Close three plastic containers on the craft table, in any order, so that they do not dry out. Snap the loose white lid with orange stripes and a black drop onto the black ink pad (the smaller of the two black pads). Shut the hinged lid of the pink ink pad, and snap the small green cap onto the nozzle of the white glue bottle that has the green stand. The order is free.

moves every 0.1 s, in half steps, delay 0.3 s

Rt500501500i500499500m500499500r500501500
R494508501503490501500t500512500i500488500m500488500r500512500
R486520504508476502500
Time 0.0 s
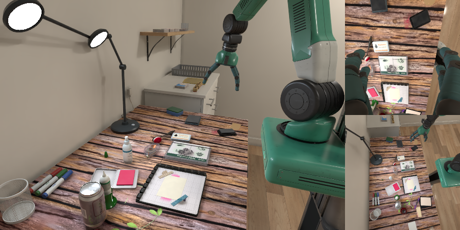C523 R557558491492598516595512472126t518426647i518574647m482574647r482426647e586451425

R476536507514460504500t500510499i500490499m500490499r500510499
R468546509517448506500t500506499i500490499m500490499r500510499
R467548510517446506500t500506500i500489500m500489500r500511500
R468544509516450507500t500506500i500488500m500488500r500512500
R474536506513458506500t500506500i500495500m500495500r500505500
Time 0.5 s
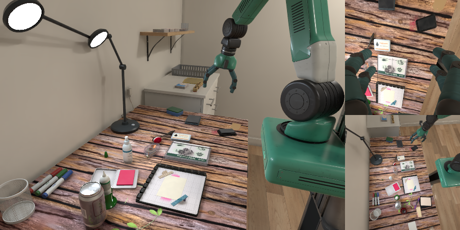C523 R553562492487597520598515490105t518439647i518560647m482560647r482440647e585452426

R477532504513464506500t500507500i500495500m500495500r500505500
R480528505512468505500t500506500i500499500m500499500r500501500
R481526504509472504500t500503501i500487500m500487500r500513500
R482524506509474504500t500502500i500498500m500498500r500502500
R483524503507476505500t500504500i500493500m500493500r500507500
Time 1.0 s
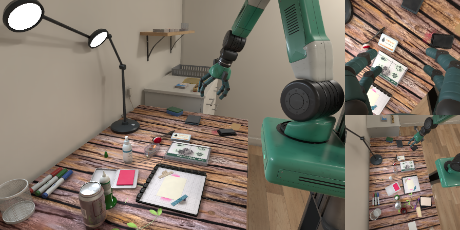C523 R546571493474594524594519528083t518449646i518548647m482548647r482452647e582455433

R483524503507476505500t500502500i500504500m500504500r500496500
R481522504508476507500t500501500i500504500m500504500r500496500
R481524504510476506500
R480526505510476506500
R477530504510474506500
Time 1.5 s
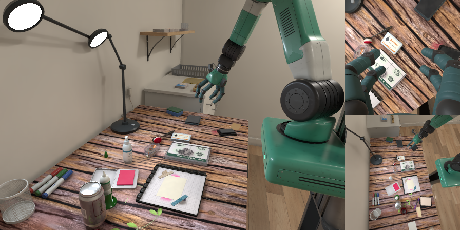C523 R542578494466591524586519548073t518454647i518543647m482543647r482457647e580458439

R473534504511470507500
R468540505515466510500
R462548506516464512500
R455558506520460514500
R446568506523456516500
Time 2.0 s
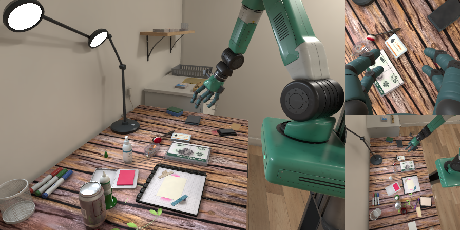C523 R536585495456587523572519567076t518454647i518546647m482546647r482454647e578463446

R435582503529452518500
R425594502533452520500
R426590499530458520500
R439576499526468517500
R460548498518480510500
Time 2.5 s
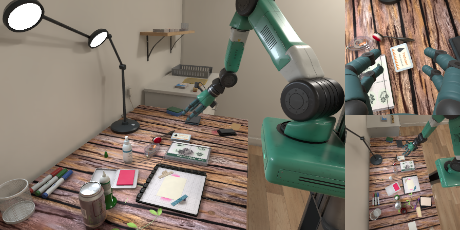C523 R523600496439577519542511590076t518454647i518546647m482546647r482454647e571477462

R480524498
hold
R502498499501500502500
hold
R500500500
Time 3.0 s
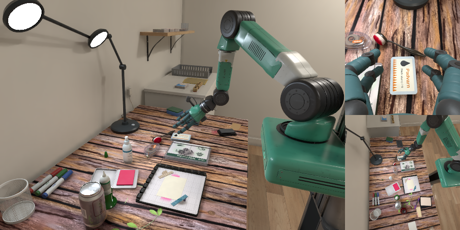C523 R511614496428567517523500597076t518454647i518546647m482546647r482454647e562497473

R500506500
R503528501
R504552500500498500500
R504564500
R502558499
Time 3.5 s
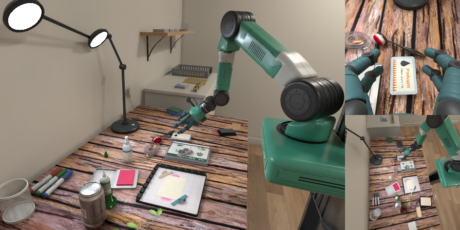C523 R512614496428567517523500597076t518454647i518546647m482546647r482454647e562497474

R500534500
hold
hold
R500500500t500501500i500499500m500499500r500501500
Rt500505500i500495500m500495500r500505500
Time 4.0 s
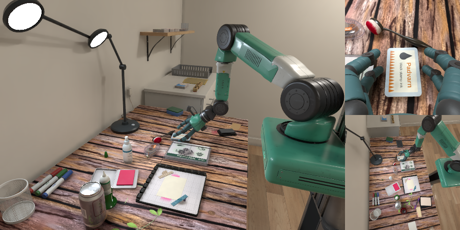C523 R512626496427567517522500597076t518454647i518546647m482546647r482454647e561508479

hold
Rt500505500i500495500m500495500r500505500
Rt500505500i500495500m500495500r500505500
Rt500502500
Rt500506499i500491499m500491499r500509499
Rt500508499i500487498m500486498r500514498
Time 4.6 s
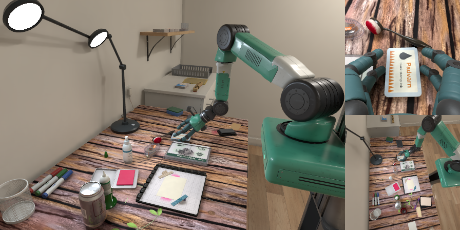C523 R512626496427567517522500597065t518460647i518541647m482541647r482459647e561508479

Rt500508499i500488498m500486498r500514498
Rt500497501i500505501m500499500r500502500
Rm500498500
hold
Rt500498500
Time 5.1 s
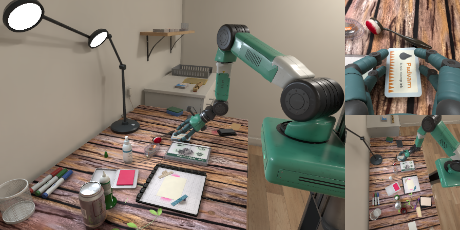C523 R512626496427567517522500597042t518469646i518527645m482538646r482462646e561508479

Rr500503500
R500492500m500496500
R505462501r500504500
R520436507500496500500m500495500
R564438523500486500500r500505500
R608462539500478500500
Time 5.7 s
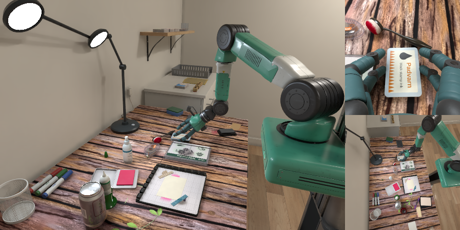C523 R512625496427567517522500597058t518463647i518537647m482539647r482461647e561508479

R642484545500472500500m500495500
R652494538500470500500r500506499
R652496527499470498500m500494499
R646498519499470498500r500506499
R622498510499474498500r500506499
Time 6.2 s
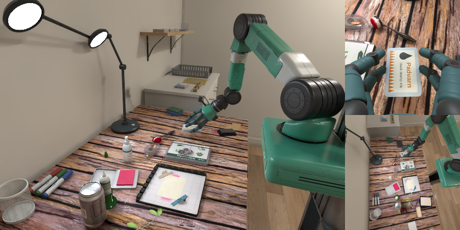C523 R526615501426567510513499599058t518463647i518537647m482539647r482461647e580499481

R589500501500480500500m500493499r500507499
R547500498
R520500498r500507499
hold
Rm500492499r500508499
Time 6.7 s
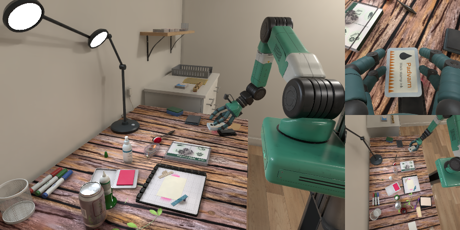C523 R559614506426567493490500600058t518463647i518537647m482539647r482461647e605501484

hold
hold
hold
R497500499m500491499r500509499
hold
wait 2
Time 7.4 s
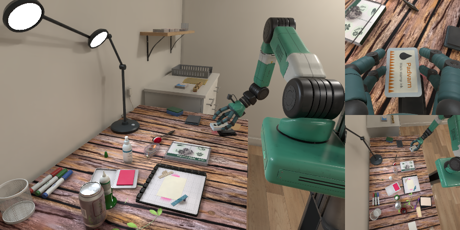C523 R563614505426567491487499599058t518463647i518537647m482539647r482462646e607501484

R526508517m500490499r500510499
R551518533500502500500
R561530536500504500500
R546532527
R524530514500502500500m500489499
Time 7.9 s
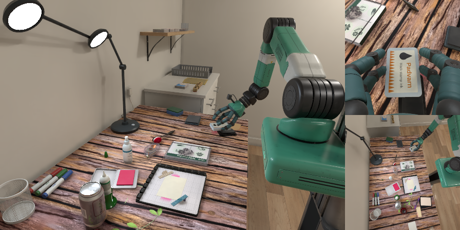C523 R564614506426567491487499599058t518463647i518537647m482538647r482462646e607502484

R510524506r500511499
R501518502
R497516499
R498514501m500489498
R500512500
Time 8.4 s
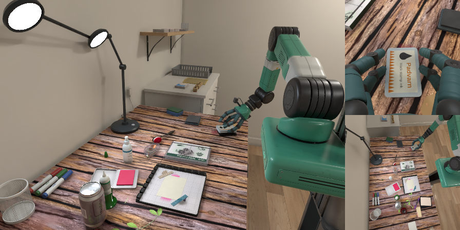C523 R573621512426567492489500599058t518463647i518537647m482538647r482462647e615510486

R500508500m500488498r500512499
hold
hold
R500494500
R500486500r500513499
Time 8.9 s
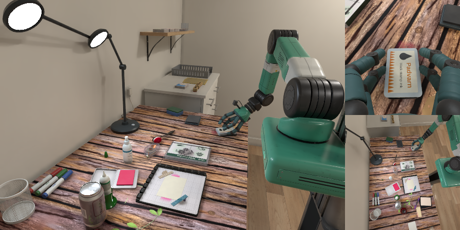C523 R573624512426567492489500599058t518463647i518537647m482538646r482462647e615512487

R502484499
hold
R503502501m500488499r500513498
R503510501
R502514499m500487499
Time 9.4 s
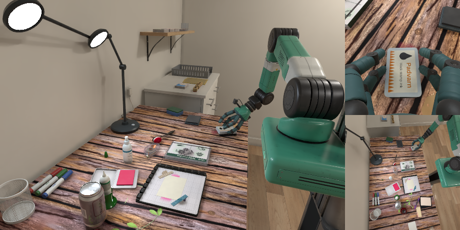C523 R573622512426567492489500599058t518463647i518537647m482538646r482462647e614511487

R500512500m500487498r500513498
hold
R500504500m500486498r500514498
hold
hold
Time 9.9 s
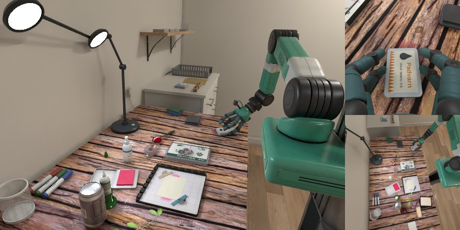C523 R574624512426567492489500599058t518463647i518537647m482538647r482462647e615512487

R500494500
R500486500r500514497
R500484500m500486498
R503492501
R503502501
R503510501m500485498r500515498
R500512500
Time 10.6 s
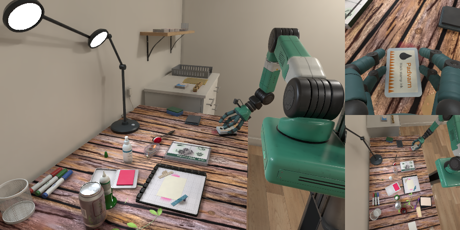C523 R574622512426567492489500599058t518463647i518537647m482538647r482462646e615511487

R500512500
R500508500
hold
hold
R500494500r500516498
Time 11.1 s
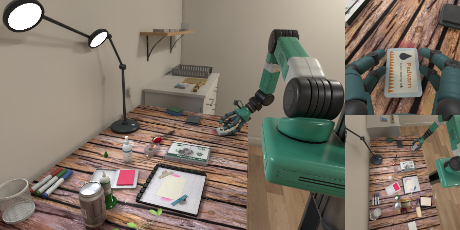C523 R574624512426567492489500599058t518463647i518537647m482538647r482462646e615512487

R500486500m500484497
R502486499
R503492501
R503502501
R501510502
R500514500r500517497
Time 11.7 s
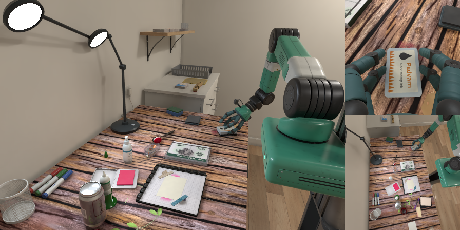C523 R574622512426567492489500599058t518463647i518537647m482538647r482462647e615511487

R500512500
R500508500m500484497
hold
hold
Rt500494500i500506500m500490499r500511499
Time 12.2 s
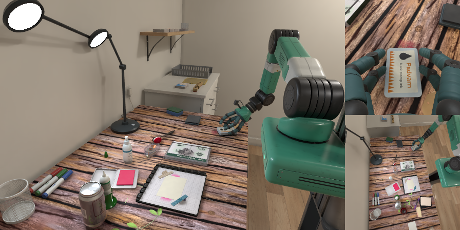C523 R575623512426567492489500599058t518463647i518537647m482538647r482462647e615512487

Rt500492500i500508500m500493499r500508499
Rm500494499r500507499
Rm500496499r500506499
Rm500497500r500505500
Rm500498500r500503500
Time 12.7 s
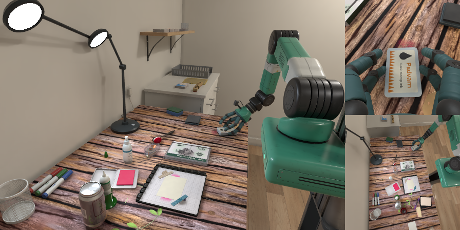C523 R575624512426567492489500599070t518456647i518543647m482538647r482462647e615513487

Rm500498500r500502500
Rm500499500r500501500
Rm500501500r500499500
Rr500499500
Rm500502500r500498500
Rm500503500r500497500
Rm500504500r500496500
Rr500496500
hold
hold
R502500499m500501500
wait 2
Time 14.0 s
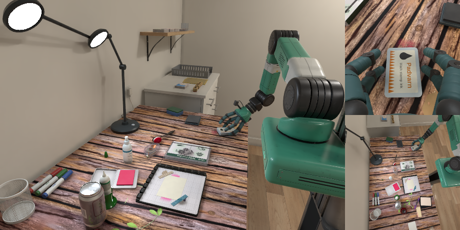C523 R575624512426567492489500599074t518455647i518545647m482544646r482456647e615513487

hold
R498480501
R498464501
R498468501
R500486500
hold
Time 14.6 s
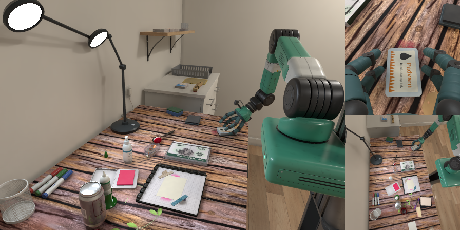C523 R575622512426567492489500599074t518455647i518545647m482545646r482455647e616512487

hold
Rt500512500i500488500m500488500r500512500
hold
R500500500t500512500i500488500m500488500r500512500
Rt500503499i500496499m500496499r500504499
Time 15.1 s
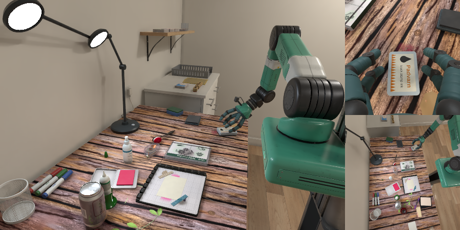C523 R575619512426567492489500599074t518455647i518545647m482545646r482455647e615508486

Rt500511497i500484496m500484496r500516496
Rt500503499i500496499m500496499r500504499
Rt500512498i500484497m500485497r500515497
Rt500498501i500503502m500503502r500497502
R500506500i500505502r500495502
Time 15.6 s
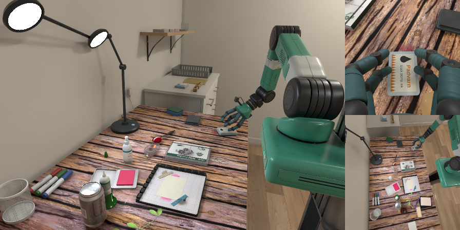C523 R575619512426567492489500599037t518473645i518526645m482526645r482474645e615508486

R500514500t500495502m500507502
R500522500
R501526502
R501528502
R501536502499500498500m500501501
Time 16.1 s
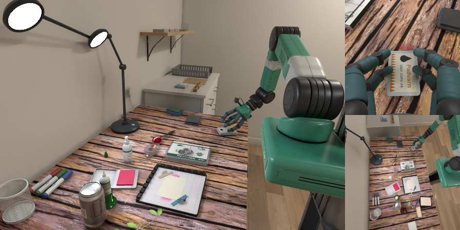C523 R575621512426567492489500599040t518472646i518527647m482527646r482472646e615509486

R501538502
Rm500502502r500500502
R497522499
R496496498m500503503r500500503
R496484498m500503503r500499503
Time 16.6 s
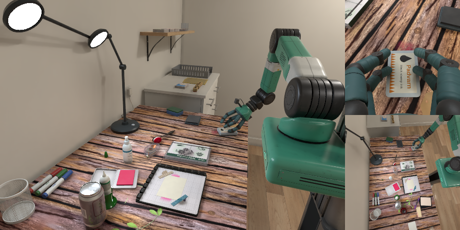C523 R575621512425566492489500599040t518472647i518528647m482527645r482472645e616512487

R495482499
R499488498m500499500
Rr500500499
hold
Rt500495500i500505500m500504499r500495499
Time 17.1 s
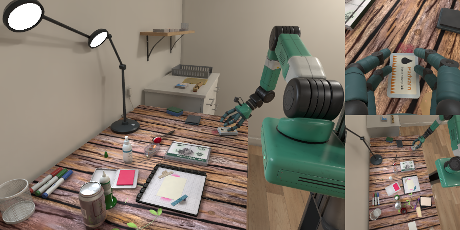C523 R574619512426567492489500599040t518472647i518528647m482530648r482471648e615509486

Rt500483500i500517500m500516499r500483500
Rr500484500
Rm500512500
Rm500505500
hold
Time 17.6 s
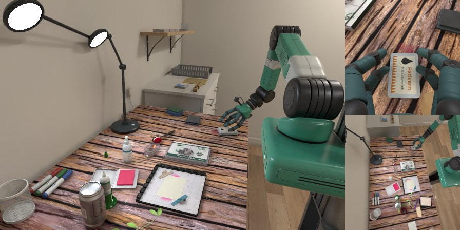C523 R575619512426567492489500599060t518461647i518537647m482537647r482462647e615508486

R501504502
R504520502
R507536505
R506532503
hold
hold
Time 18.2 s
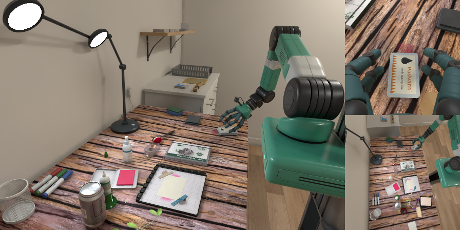C523 R575620512426567492489500599074t518455647i518545647m482545647r482455647e615509486

hold
Rt500505500i500495500m500495500r500505500
hold
Rt500505500i500495500m500495500r500505500
Rt500505500i500495500m500495500r500505500
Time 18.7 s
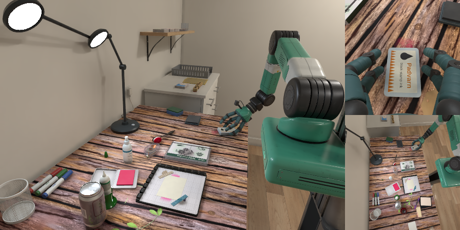C523 R576624513426567492489500599074t518455647i518545647m482545647r482455647e616513487

Rt500503500i500496500m500495500
Rt500506499i500491499m500490499r500510499
Rt500508499i500487498m500486498r500514498
Rt500499500i500501500m500498500r500503500
R500498500m500498500
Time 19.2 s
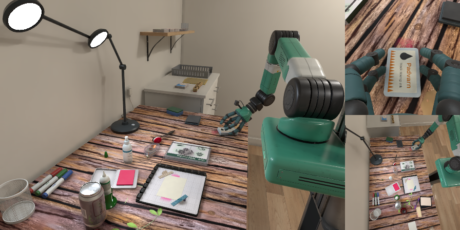C523 R576624513426567492489500599059t518463647i518538647m482539647r482461647e616513487

R500494500
R500492500t500499500m500496499r500504499
R500490500
R500496500m500495499r500505499
R500504500
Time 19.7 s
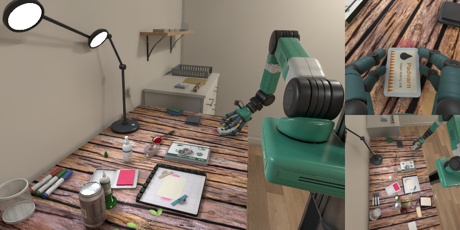C523 R576624513426567492489500599055t518464647i518535646m482539647r482461647e616513487

R500510500r500505500
R500512500m500494500r500506500
R500508500
Rm500493500r500507499
hold
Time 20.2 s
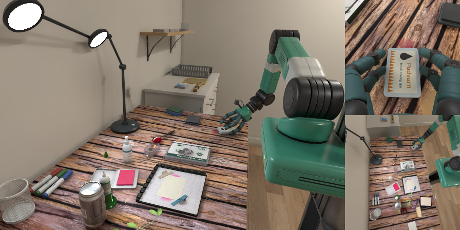C523 R576623513426567492489500599057t518463647i518536646m482539646r482461647e616513487

Rr500507499
Rm500492499r500508499
Rt500493500i500507500m500499500r500501500
Rt500491500i500509500m500502500r500498500
Rt500493500m500503500r500497500
R500502500m500503500r500496500
Rm500504500r500496500
Rr500496500
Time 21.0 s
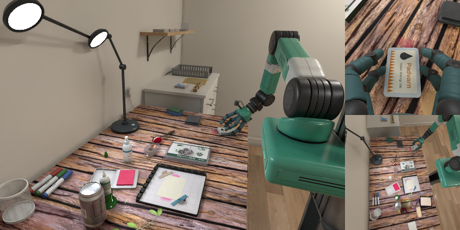C523 R576624513426567492489500599068t518458647i518541647m482540647r482460647e616513487

Rm500503500
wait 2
R500466500t500488500i500512500m500512500r500488500
R500430500t500477500i500523500m500523500r500477500
R501394502t500481500i500520500r500480500
R497382499t500491499
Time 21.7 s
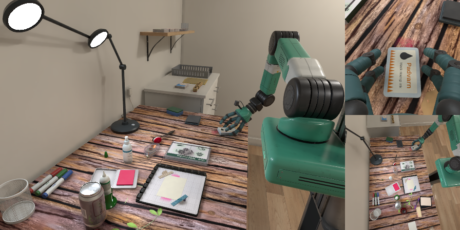C523 R576625513426567492489500599074t518455647i518545646m482545647r482455647e616513487

R486376504499498494500t500497499
R465380504497496488500t500498500
R429398505495494475500t500499500
R394422504496492465500
R364452501501492458500
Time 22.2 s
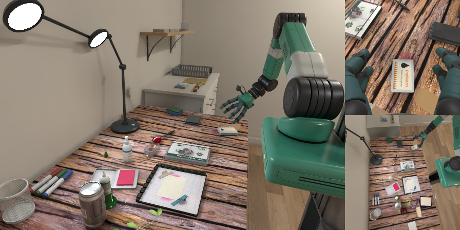C523 R575601513427568492489500599117t518434646i518567647m482567647r482433647e614494479

R352478496507496457500
R350492486510500462500
R349496479515502466500
R350498469517504474500
R354500460520506479500
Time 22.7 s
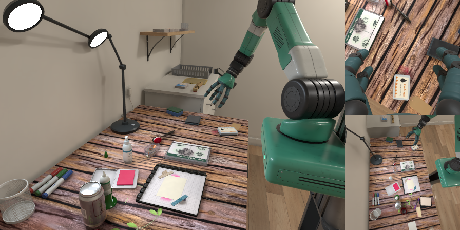C523 R551585513449585489485504599118t518433646i518567647m482567647r482433647e589478468

R358500451521506488500
R361498445521506492500
R363498436521508500500
R367500432520508502500
R372502424517506509500
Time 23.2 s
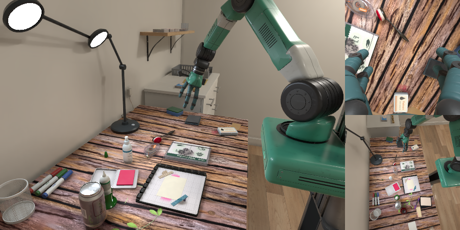C523 R519585507468595501487495599118t518433646i518567647m482568647r482433647e564475455

R378502418514506513500
R383500411513506518500
R386500404509504520500
R390500400506502522500
R397502398502502524500
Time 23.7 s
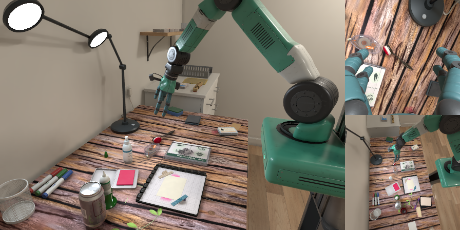C523 R484585489467592519493478597118t518433646i518567647m482568647r482433647e546475441

R412502405498502524500
R426500413496502521500
R434500418495500519500
R430500404493498523500
R423502388487498526500
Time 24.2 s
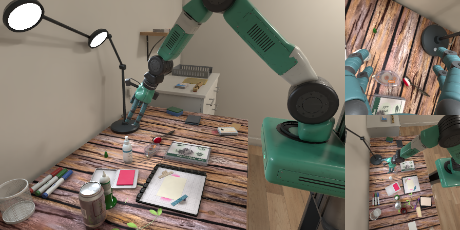C523 R459585466451584524500473596118t518433646i518567647m482568647r482433647e535477428

R422502374482496529500
R427502371479494528500
R435510373476494526500
R444522380475494524500
R459548406478494518500
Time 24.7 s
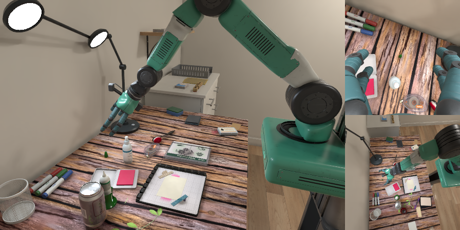C523 R443585445438576519504479598118t518433646i518567647m482568647r482433647e528480417

R475574438485494511500
R490592471
R497598490
R500592500
R501578502
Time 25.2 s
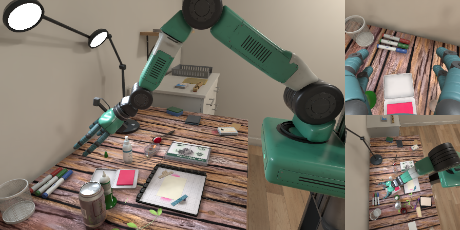C523 R429593416424565502501499600118t518433646i518567647m482568647r482433647e519489408

R503550501
hold
R500502500
hold
hold
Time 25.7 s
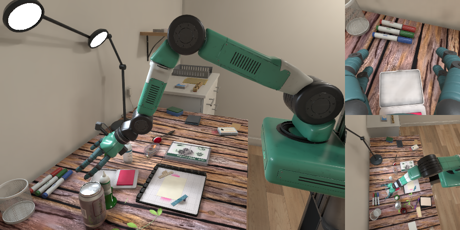C523 R429613415424565501501500600118t518433646i518567647m482568647r482433647e510504409

R500526493498494501500
R499550487498488501500
R500568488500488500500
R499558494
R502538499
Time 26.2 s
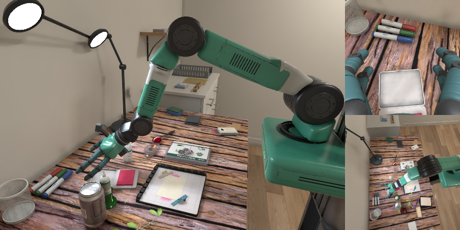C523 R429613414424565501500500600118t518433646i518567647m482568647r482433647e510506409

hold
hold
hold
Rt500506500i500495500m500495500r500505500
Rt500506501i500498501m500498501r500502501
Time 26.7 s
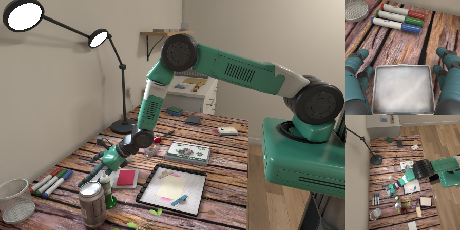C523 R429625413424564496494500600118t518433646i518567647m482568647r482433647e506515410

Rt500502501i500498501m500498501r500502501
Rt500502500i500496500m500496500r500504500
Rt500506499i500491499m500491499r500509499
Rt500499500i500499500m500500499r500500499
Rt500499500i500501500m500501500r500499500
Rt500499500i500501500m500499500r500501500
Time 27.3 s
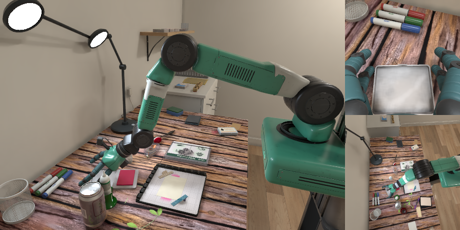C523 R429625413424564496494500600110t518438647i518563648m482564648r482437648e506515410

Rt500503500i500498500
Rt500504500i500498500m500496500r500503500
Rt500504500i500497500m500501500r500499500
Rm500501500
Rt500499500i500499500m500497500r500503500
Rm500496500r500504500
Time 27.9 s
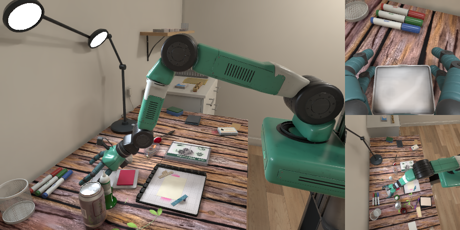C523 R429625413424564496494500600100t518443647i518559647m482560647r482440647e506515410

Rt500499500m500496500r500504500
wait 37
R506476499
R513450499
R523432500
R534436503
R544446504
R555454503
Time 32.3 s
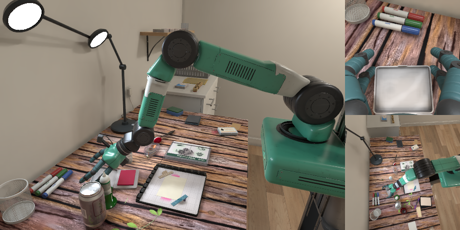C523 R429623412424564496494500600099t518443647i518557647m482560646r482440646e508511410

R564466502
R568478502
R569492504
R571506503
R569520504
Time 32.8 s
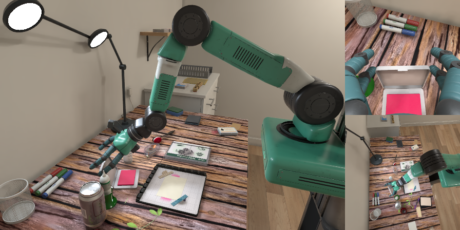C523 R441608413423564496494500600099t518443647i518557647m482560646r482440646e514497411

R565532504
R555544503
R548552502
R538558501
R528556500
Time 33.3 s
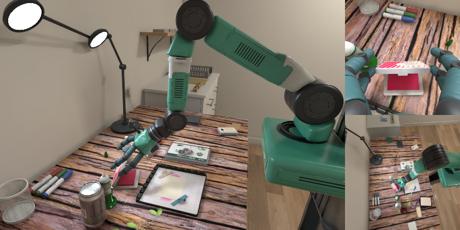C523 R458610414423564496494500600099t518443647i518557647m482560646r482440646e516495414

R514538501
hold
hold
R500500500
hold
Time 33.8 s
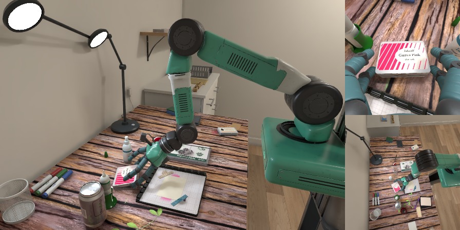C523 R466622414424564496494500600099t518443647i518557647m482560646r482440646e511506418

Rt500499500m500497501r500503501
Rt500496500i500503500m500501501r500499501
Rt500494500i500506500m500504501r500496501
Rt500494499i500507499m500505500r500495500
hold
Rt500498500
Ri500501500
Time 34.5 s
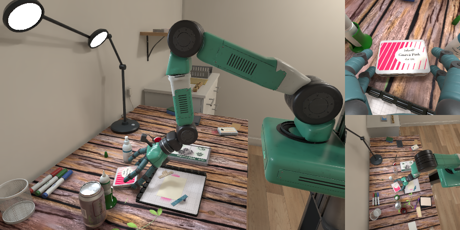C523 R466623415424564496494500600105t518439647i518560647m482562647r482439647e511507418

hold
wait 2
R495484499
R490470499
R490470499
hold
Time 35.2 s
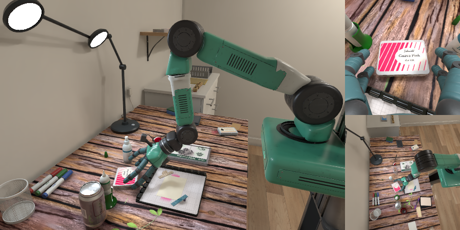C523 R466623415424564496494500600114t518435647i518565647m482565647r482435647e511507418

hold
hold
hold
Rt500512500i500488500m500488500r500512500
hold
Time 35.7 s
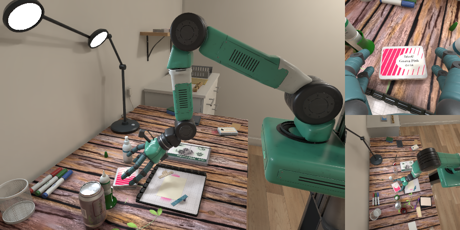C523 R465618414424564496494500600114t518435647i518565647m482565647r482435647e513502417

Rt500510500i500488500m500488500r500511500
Rt500505500i500495500m500495500
Rt500504500i500495500m500495500r500505500
Rt500504500i500496500r500504500
Rt500501500i500489500m500489500r500511500
Ri500499500m500499500r500502500
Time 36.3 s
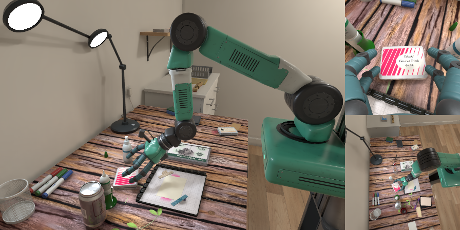C523 R465618414424564496494500600087t518448647i518551647m482551647r482448647e513502417

Rt500505500i500491500m500491500r500509500
Rt500502500i500504500m500503500r500497500
R500506500r500496500
R498518501i500505500m500505500
R498528501
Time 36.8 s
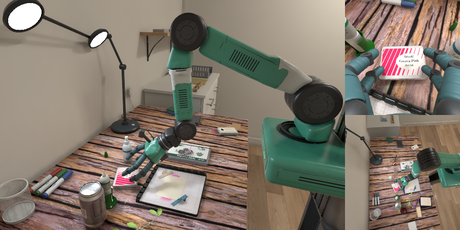C523 R465618414424564496494500600074t518453647i518543647m482543647r482457647e513502417

R498530501
R502528499
R502534499m500501500
R502538499
R502538499
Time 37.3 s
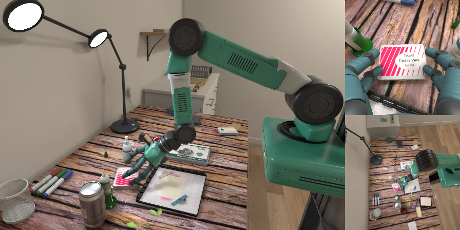C523 R464621415423563496494500600079t518452647i518547647m482547646r482452646e511506417

R502530499
R502514499m500502502
R502498499r500501502
R502484499
R502478499
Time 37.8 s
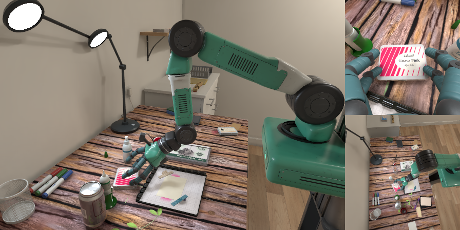C523 R464621415422563496494500600079t518452647i518547647m482547646r482451645e511507418

R500480500
Rm500499500
Rm500499499r500500499
hold
R500496500t500505500i500494500m500496500r500504500
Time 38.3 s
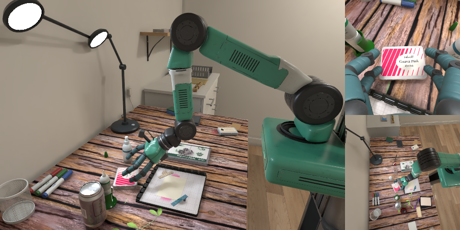C523 R465618414424564496494500600079t518452647i518547647m482549647r482452647e513502417

R500468500t500511500i500488500m500488500r500512500
R500436500i500488500m500488500r500512500
R496404500498498501500t500511500i500488500m500488500r500512500
R487392505498494501500t500512500i500488500m500488500r500512500
R467402524498484501500t500512500i500488500m500488500r500512500
R450426545500474500500t500504499i500495499m500495499r500505499
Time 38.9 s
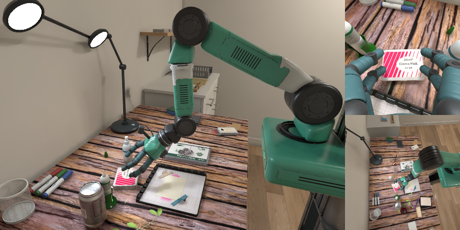C523 R464613414424564496494500600061t518462647i518538647m482539647r482462647e516497416

R440460560500468500500t500512496i500483495m500483495r500517495
R438484564500468500500t500505499i500495499m500495499r500505499
R439498561500468500500t500511497i500486496m500486496r500514496
R440500560501468502500t500497502i500506502m500504502r500495502
R440500563501468502500
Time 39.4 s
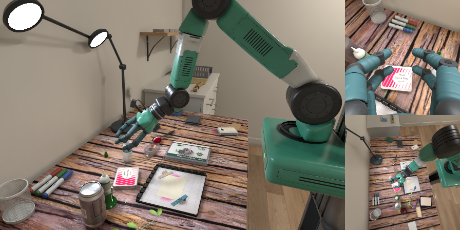C523 R456593421425564484480501598031t518476646i518523645m482524645r482477645e528482422

R442500567499466503500t500494502i500508503m500507503
R440502572500464500500
R439504575500464500500
R445516572500468500500
R453532562501474502500
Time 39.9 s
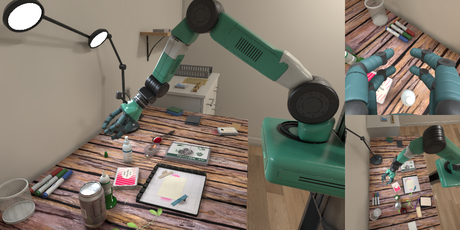C523 R441592435431563465455500589028t518478646i518522646m482522646r482478646e525493435

R470558540501482502500
R486578520
R496586505
R498578501
R498548501
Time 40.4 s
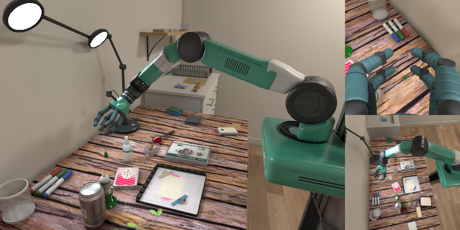C523 R430598450442563449434500576030t518477647i518523647m482523647r482477646e520517447

R500522500500500500500
hold
hold
hold
R499526498
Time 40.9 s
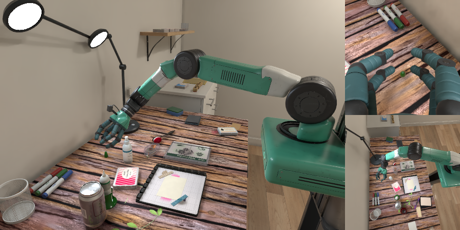C523 R429613451442563449434500575030t518477647i518523647m482523647r482477646e518530449

R499552498
R499568498
R497558499
R499536498
R500516500
hold
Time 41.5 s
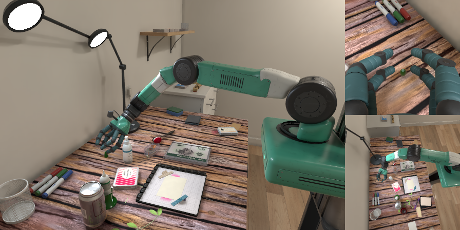C523 R429620451442563448434500575030t518477647i518523647m482523647r482477646e517537449

hold
hold
Rt500505500i500495500m500495500r500504500
hold
Rt500505500i500495500m500495500r500504500
Rt500505500i500495500m500495500r500504500
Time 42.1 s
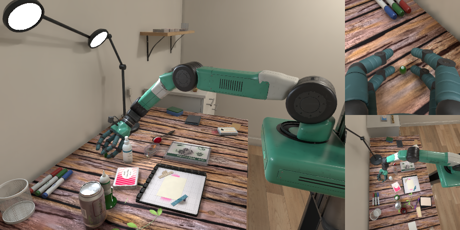C523 R429625451442563448434500575030t518477647i518523647m482523647r482477646e517541449

Rt500505500i500495500m500495500r500504500
Rt500505500i500494500m500495500r500504500
Rt500505500i500494500m500494500r500504500
Rt500505500i500494500m500494500r500504500
Rt500505500i500494500m500499500r500499500
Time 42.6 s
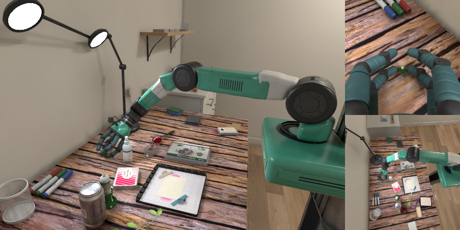C523 R429625451442563449434500575015t518485647i518516647m482515647r482483646e517541449

Rt500505500i500494500m500500499
Rt500503500i500497500m500497499r500501500
Rt500502498i500495497m500492497r500507498
Rt500505496i500490494m500487495r500512496
Rt500504497i500492495m500489496r500511496
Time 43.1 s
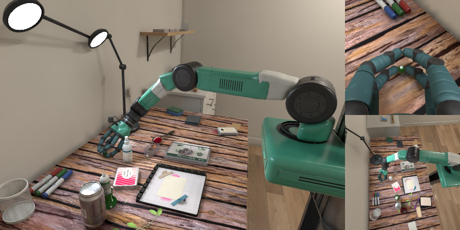C523 R429625451442563449434500575000t518493647i518507647m482512647r482484647e517541449

Rt500502499i500497498m500494498r500506498
hold
Ri500497499
hold
hold
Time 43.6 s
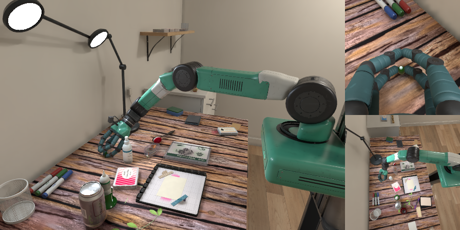C523 R429625451442563449434500575000t518493645i518506646m482510647r482485647e517541449

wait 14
R500464500
R500428496
R500398472500496500500
R503402438500490500500
R506420399500484500500
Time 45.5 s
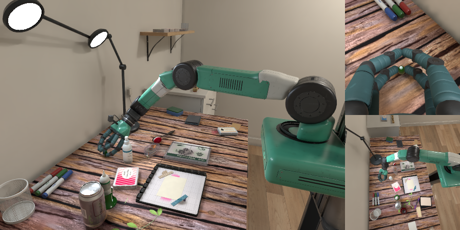C523 R429621451442563449434500575000t518493646i518506646m482510647r482485647e517540449

R513444372500480500500
R522458355499476498500
R527460352499476498500
R534460355500476500500
R539460357500476500500
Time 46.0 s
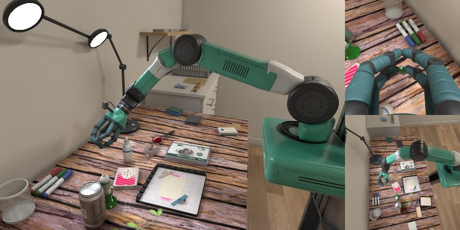C523 R431602430447563443426500568000t518493646i518506646m482510647r482485647e516517441

R545462363500474500500
R547462371499476498500
R546466392499478498500
R538474418500484500500
R522486455498490501500
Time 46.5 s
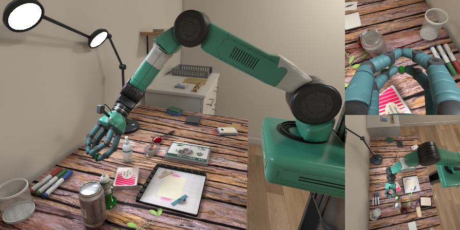C523 R441593396460563434414499552000t518493646i518506646m482510647r482485647e516500423

hold
hold
hold
R500500500
hold
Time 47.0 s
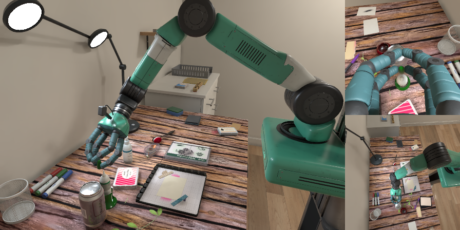C523 R447589382466563430410499544000t518493646i518506646m482510647r482485647e518493414

R503506505
R508514514
R510522517
R506524510
R502526503
R500528500
R500526500
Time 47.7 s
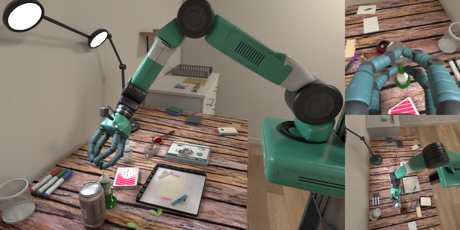C523 R448591384466563430410500543000t518493646i518506646m482510647r482485647e517494416

R500524500
R500516500
hold
hold
hold
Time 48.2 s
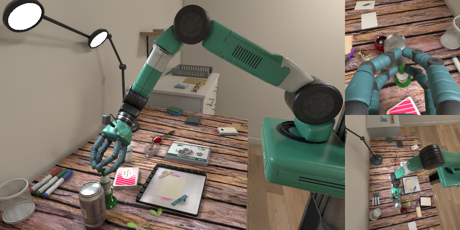C523 R449597384466563430410500543000t518493646i518506646m482510647r482485647e515498417

Rt500501500i500498499m500495498r500505498
Rt500495500i500504500m500501499r500501499
Rt500489501i500511501m500508500r500497500
Rt500488501i500513501m500509500r500496500
Rm500508500r500496500
hold
Rm500502500
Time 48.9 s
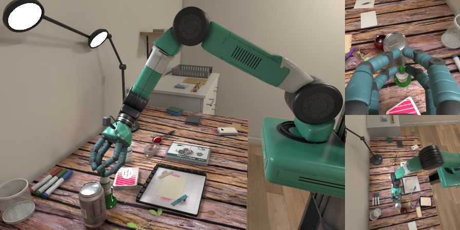C523 R449598384466563430410500543006t518488646i518510646m482513646r482484646e515499417

hold
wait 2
R502474499
R503452498
R503454498
R502478499
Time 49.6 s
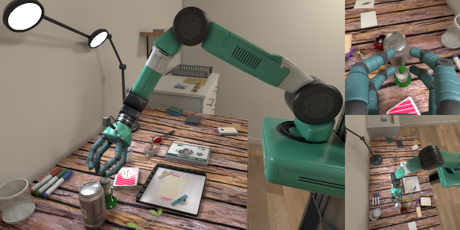C523 R449598384466563430410500543024t518480647i518520647m482520647r482480646e515499417

hold
hold
hold
R500500500t500506500i500494500m500495500r500505500
hold
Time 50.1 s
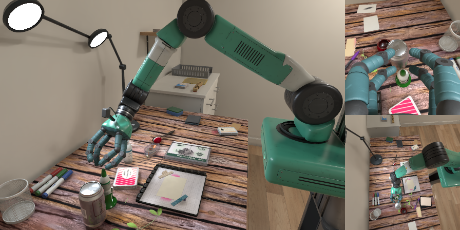C523 R449591384466563430410500543024t518480647i518520647m482520647r482480646e517494416

Rt500506500i500494500m500495500
Rt500506500i500494500m500495500r500505500
Rt500506500i500494500m500495500r500505500
Rt500506500i500494500m500495500r500505500
Rt500506500i500494500m500495500r500505500
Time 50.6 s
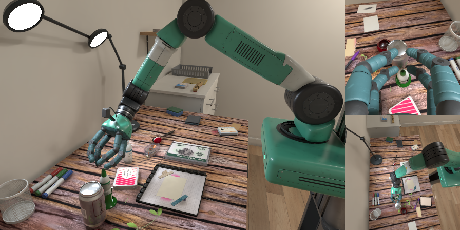C523 R449591384466563430410500543011t518486647i518514647m482515647r482485646e517494416

Ri500495500m500495500r500505500
R500506500m500495500r500505500
R500518500t500502499i500496499m500499500r500501500
R500528500t500506497i500491496m500495497r500505497
R500530500m500495498r500505498
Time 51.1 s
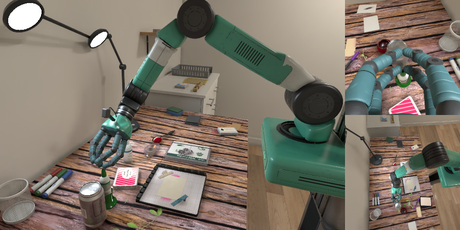C523 R449591384466563430410500543000t518494648i518507648m482508647r482492647e517494416

R500532500m500495498r500505498
R500540500t500505498
R500544500i500493497
hold
R498518497
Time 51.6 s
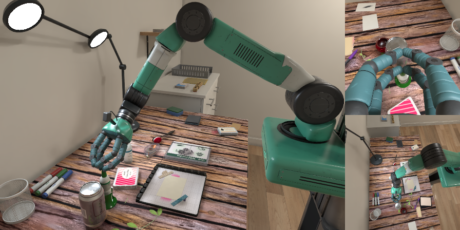C523 R449594384465562430410499543000t518495647i518506647m482507646r482493646e516496417

R501484497
R499468498t500504498
R497458499i500494497
R500464500
R502480499
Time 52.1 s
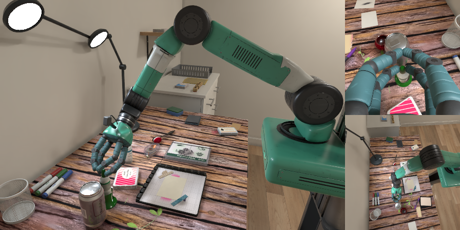C523 R449597384466563430410500543000t518494647i518506648m482512648r482487648e515498417

hold
R500500500i500494497
Rt500503498
Ri500495498
Rt500498498i500500498m500494497r500506497
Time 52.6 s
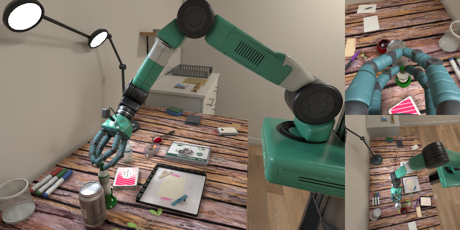C523 R449591384466563430410500543000t518494647i518507647m482512648r482488648e517494416

Rt500490500i500509500m500502498r500498498
Rt500484500i500516500m500507498r500493498
Rm500508499r500493499
Rt500493500i500508500r500494500
R500502500t500499500
R500516500m500501500r500499500
R500532500
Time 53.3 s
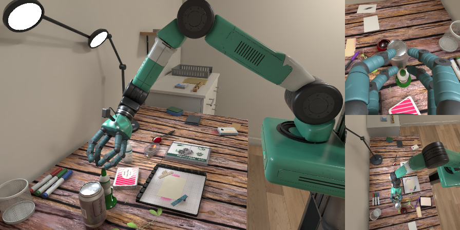C523 R449591384466563430410500543023t518480646i518519647m482517646r482482646e517494416

R500542500t500501500i500499500
R500538500
R500524500t500501500
Ri500499500
hold
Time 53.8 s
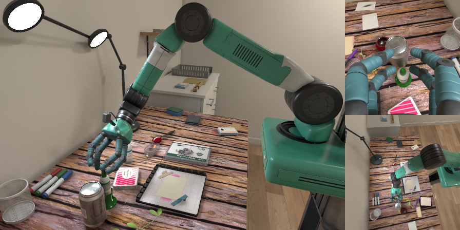C523 R449596384466563430410500543027t518479646i518521647m482520646r482480646e516497417

R500500500
hold
Rt500504500i500495500m500496500r500504500
hold
Rt500504500i500495500m500496500r500504500
Rt500504500i500495500m500496500r500505500
Rt500504500i500495500m500496500
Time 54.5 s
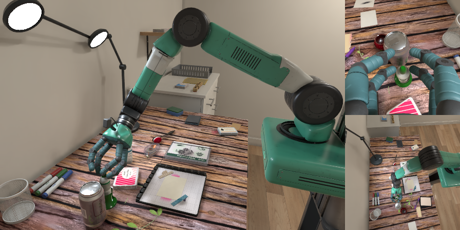C523 R449599384466563430410500543023t518481646i518519647m482520646r482480646e514499417

Rt500504500i500495500m500496500r500505500
Rt500504500i500495500m500495500r500505500
Rt500504500i500495500m500501500r500499500
Rt500504501i500495500m500501500r500499500
Rt500504500i500495500
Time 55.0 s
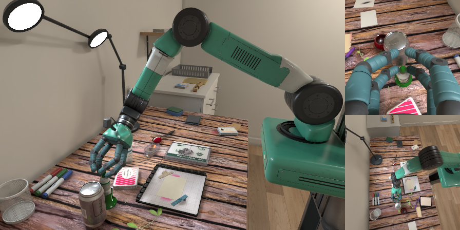C523 R449599384466563430410500543009t518487646i518512647m482515647r482486647e514499417

Rt500505500i500497500
Rt500502499i500496498m500495498r500506498
Rt500502498i500495497m500493498r500507498
Rt500502498m500494498r500506498
R500496500
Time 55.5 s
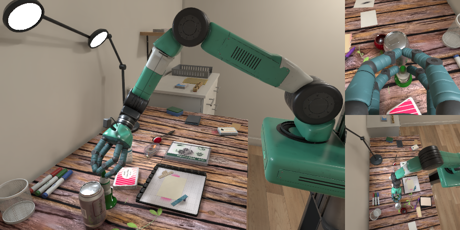C523 R449599384466563430410500543000t518493647i518506647m482515647r482486647e514499417

R500492500
R500488500
R500486500
R500488500
hold
hold
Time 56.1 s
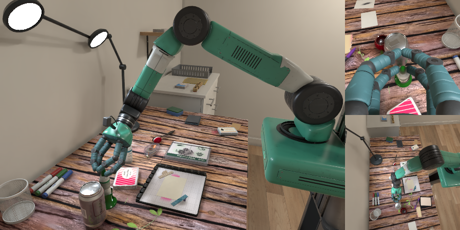C523 R449597384466563430410500543000t518492646i518505646m482514647r482487647e515498417

hold
R500508500
R500514500
R500516500
R500512500
R500508500
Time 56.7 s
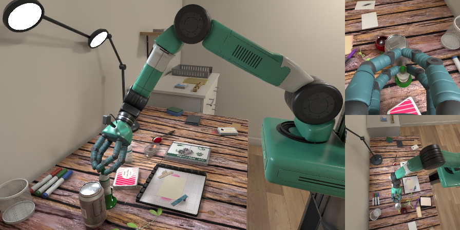C523 R449597384466563430410500543000t518492646i518505646m482514647r482487647e515497417

hold
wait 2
Rt500499500i500501499m500498499r500502499
Rt500491500i500510500m500503499r500496499
Rt500488500i500515500m500507500r500493500
Rt500489500m500507500r500492500
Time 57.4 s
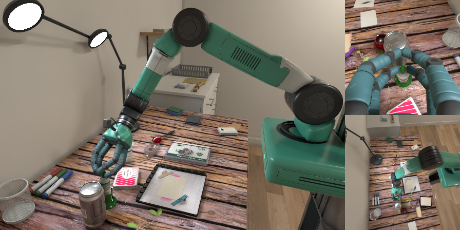C523 R449599384466563430410500543000t518492646i518505646m482514646r482487647e514499417

Ri500508501m500505501
Rr500498500
hold
hold
hold
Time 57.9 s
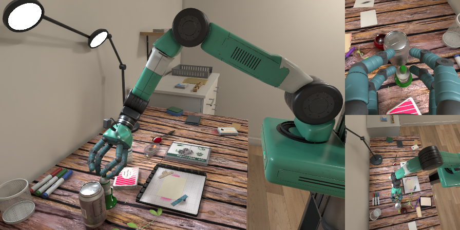C523 R449599384466563430410500543026t518479646i518520647m482521647r482479646e514499417

R500472500t500488500i500512500m500512500r500488500
R503442501
R517416502
R537412504
R554414505
R565420504i500501500
R559436502
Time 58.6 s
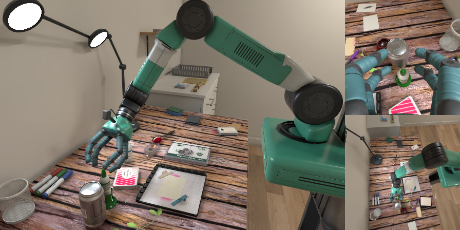C523 R450590384466563430410500543047t518468646i518531647m482532647r482469647e518493416

R545452502
R522476501
R507490500
hold
R500500500
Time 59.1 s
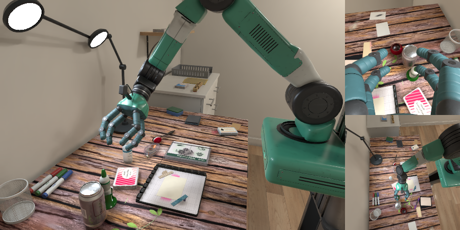C523 R462574385466563430410499544050t518467646i518533647m482533647r482467646e531476415

hold
hold
hold
hold
hold
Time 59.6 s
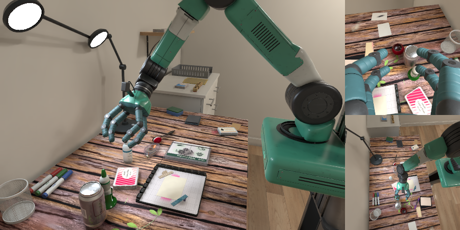C523 R464572385466563430410500543050t518467646i518533647m482533647r482467646e532475415

hold
hold
hold
hold
hold
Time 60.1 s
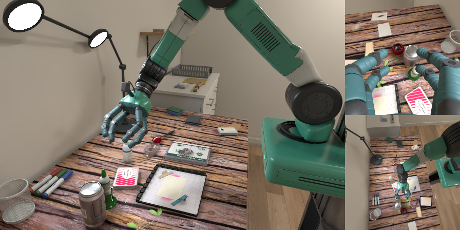C523 R464572385466563430410500543050t518467646i518533647m482533647r482467646e532475415

done
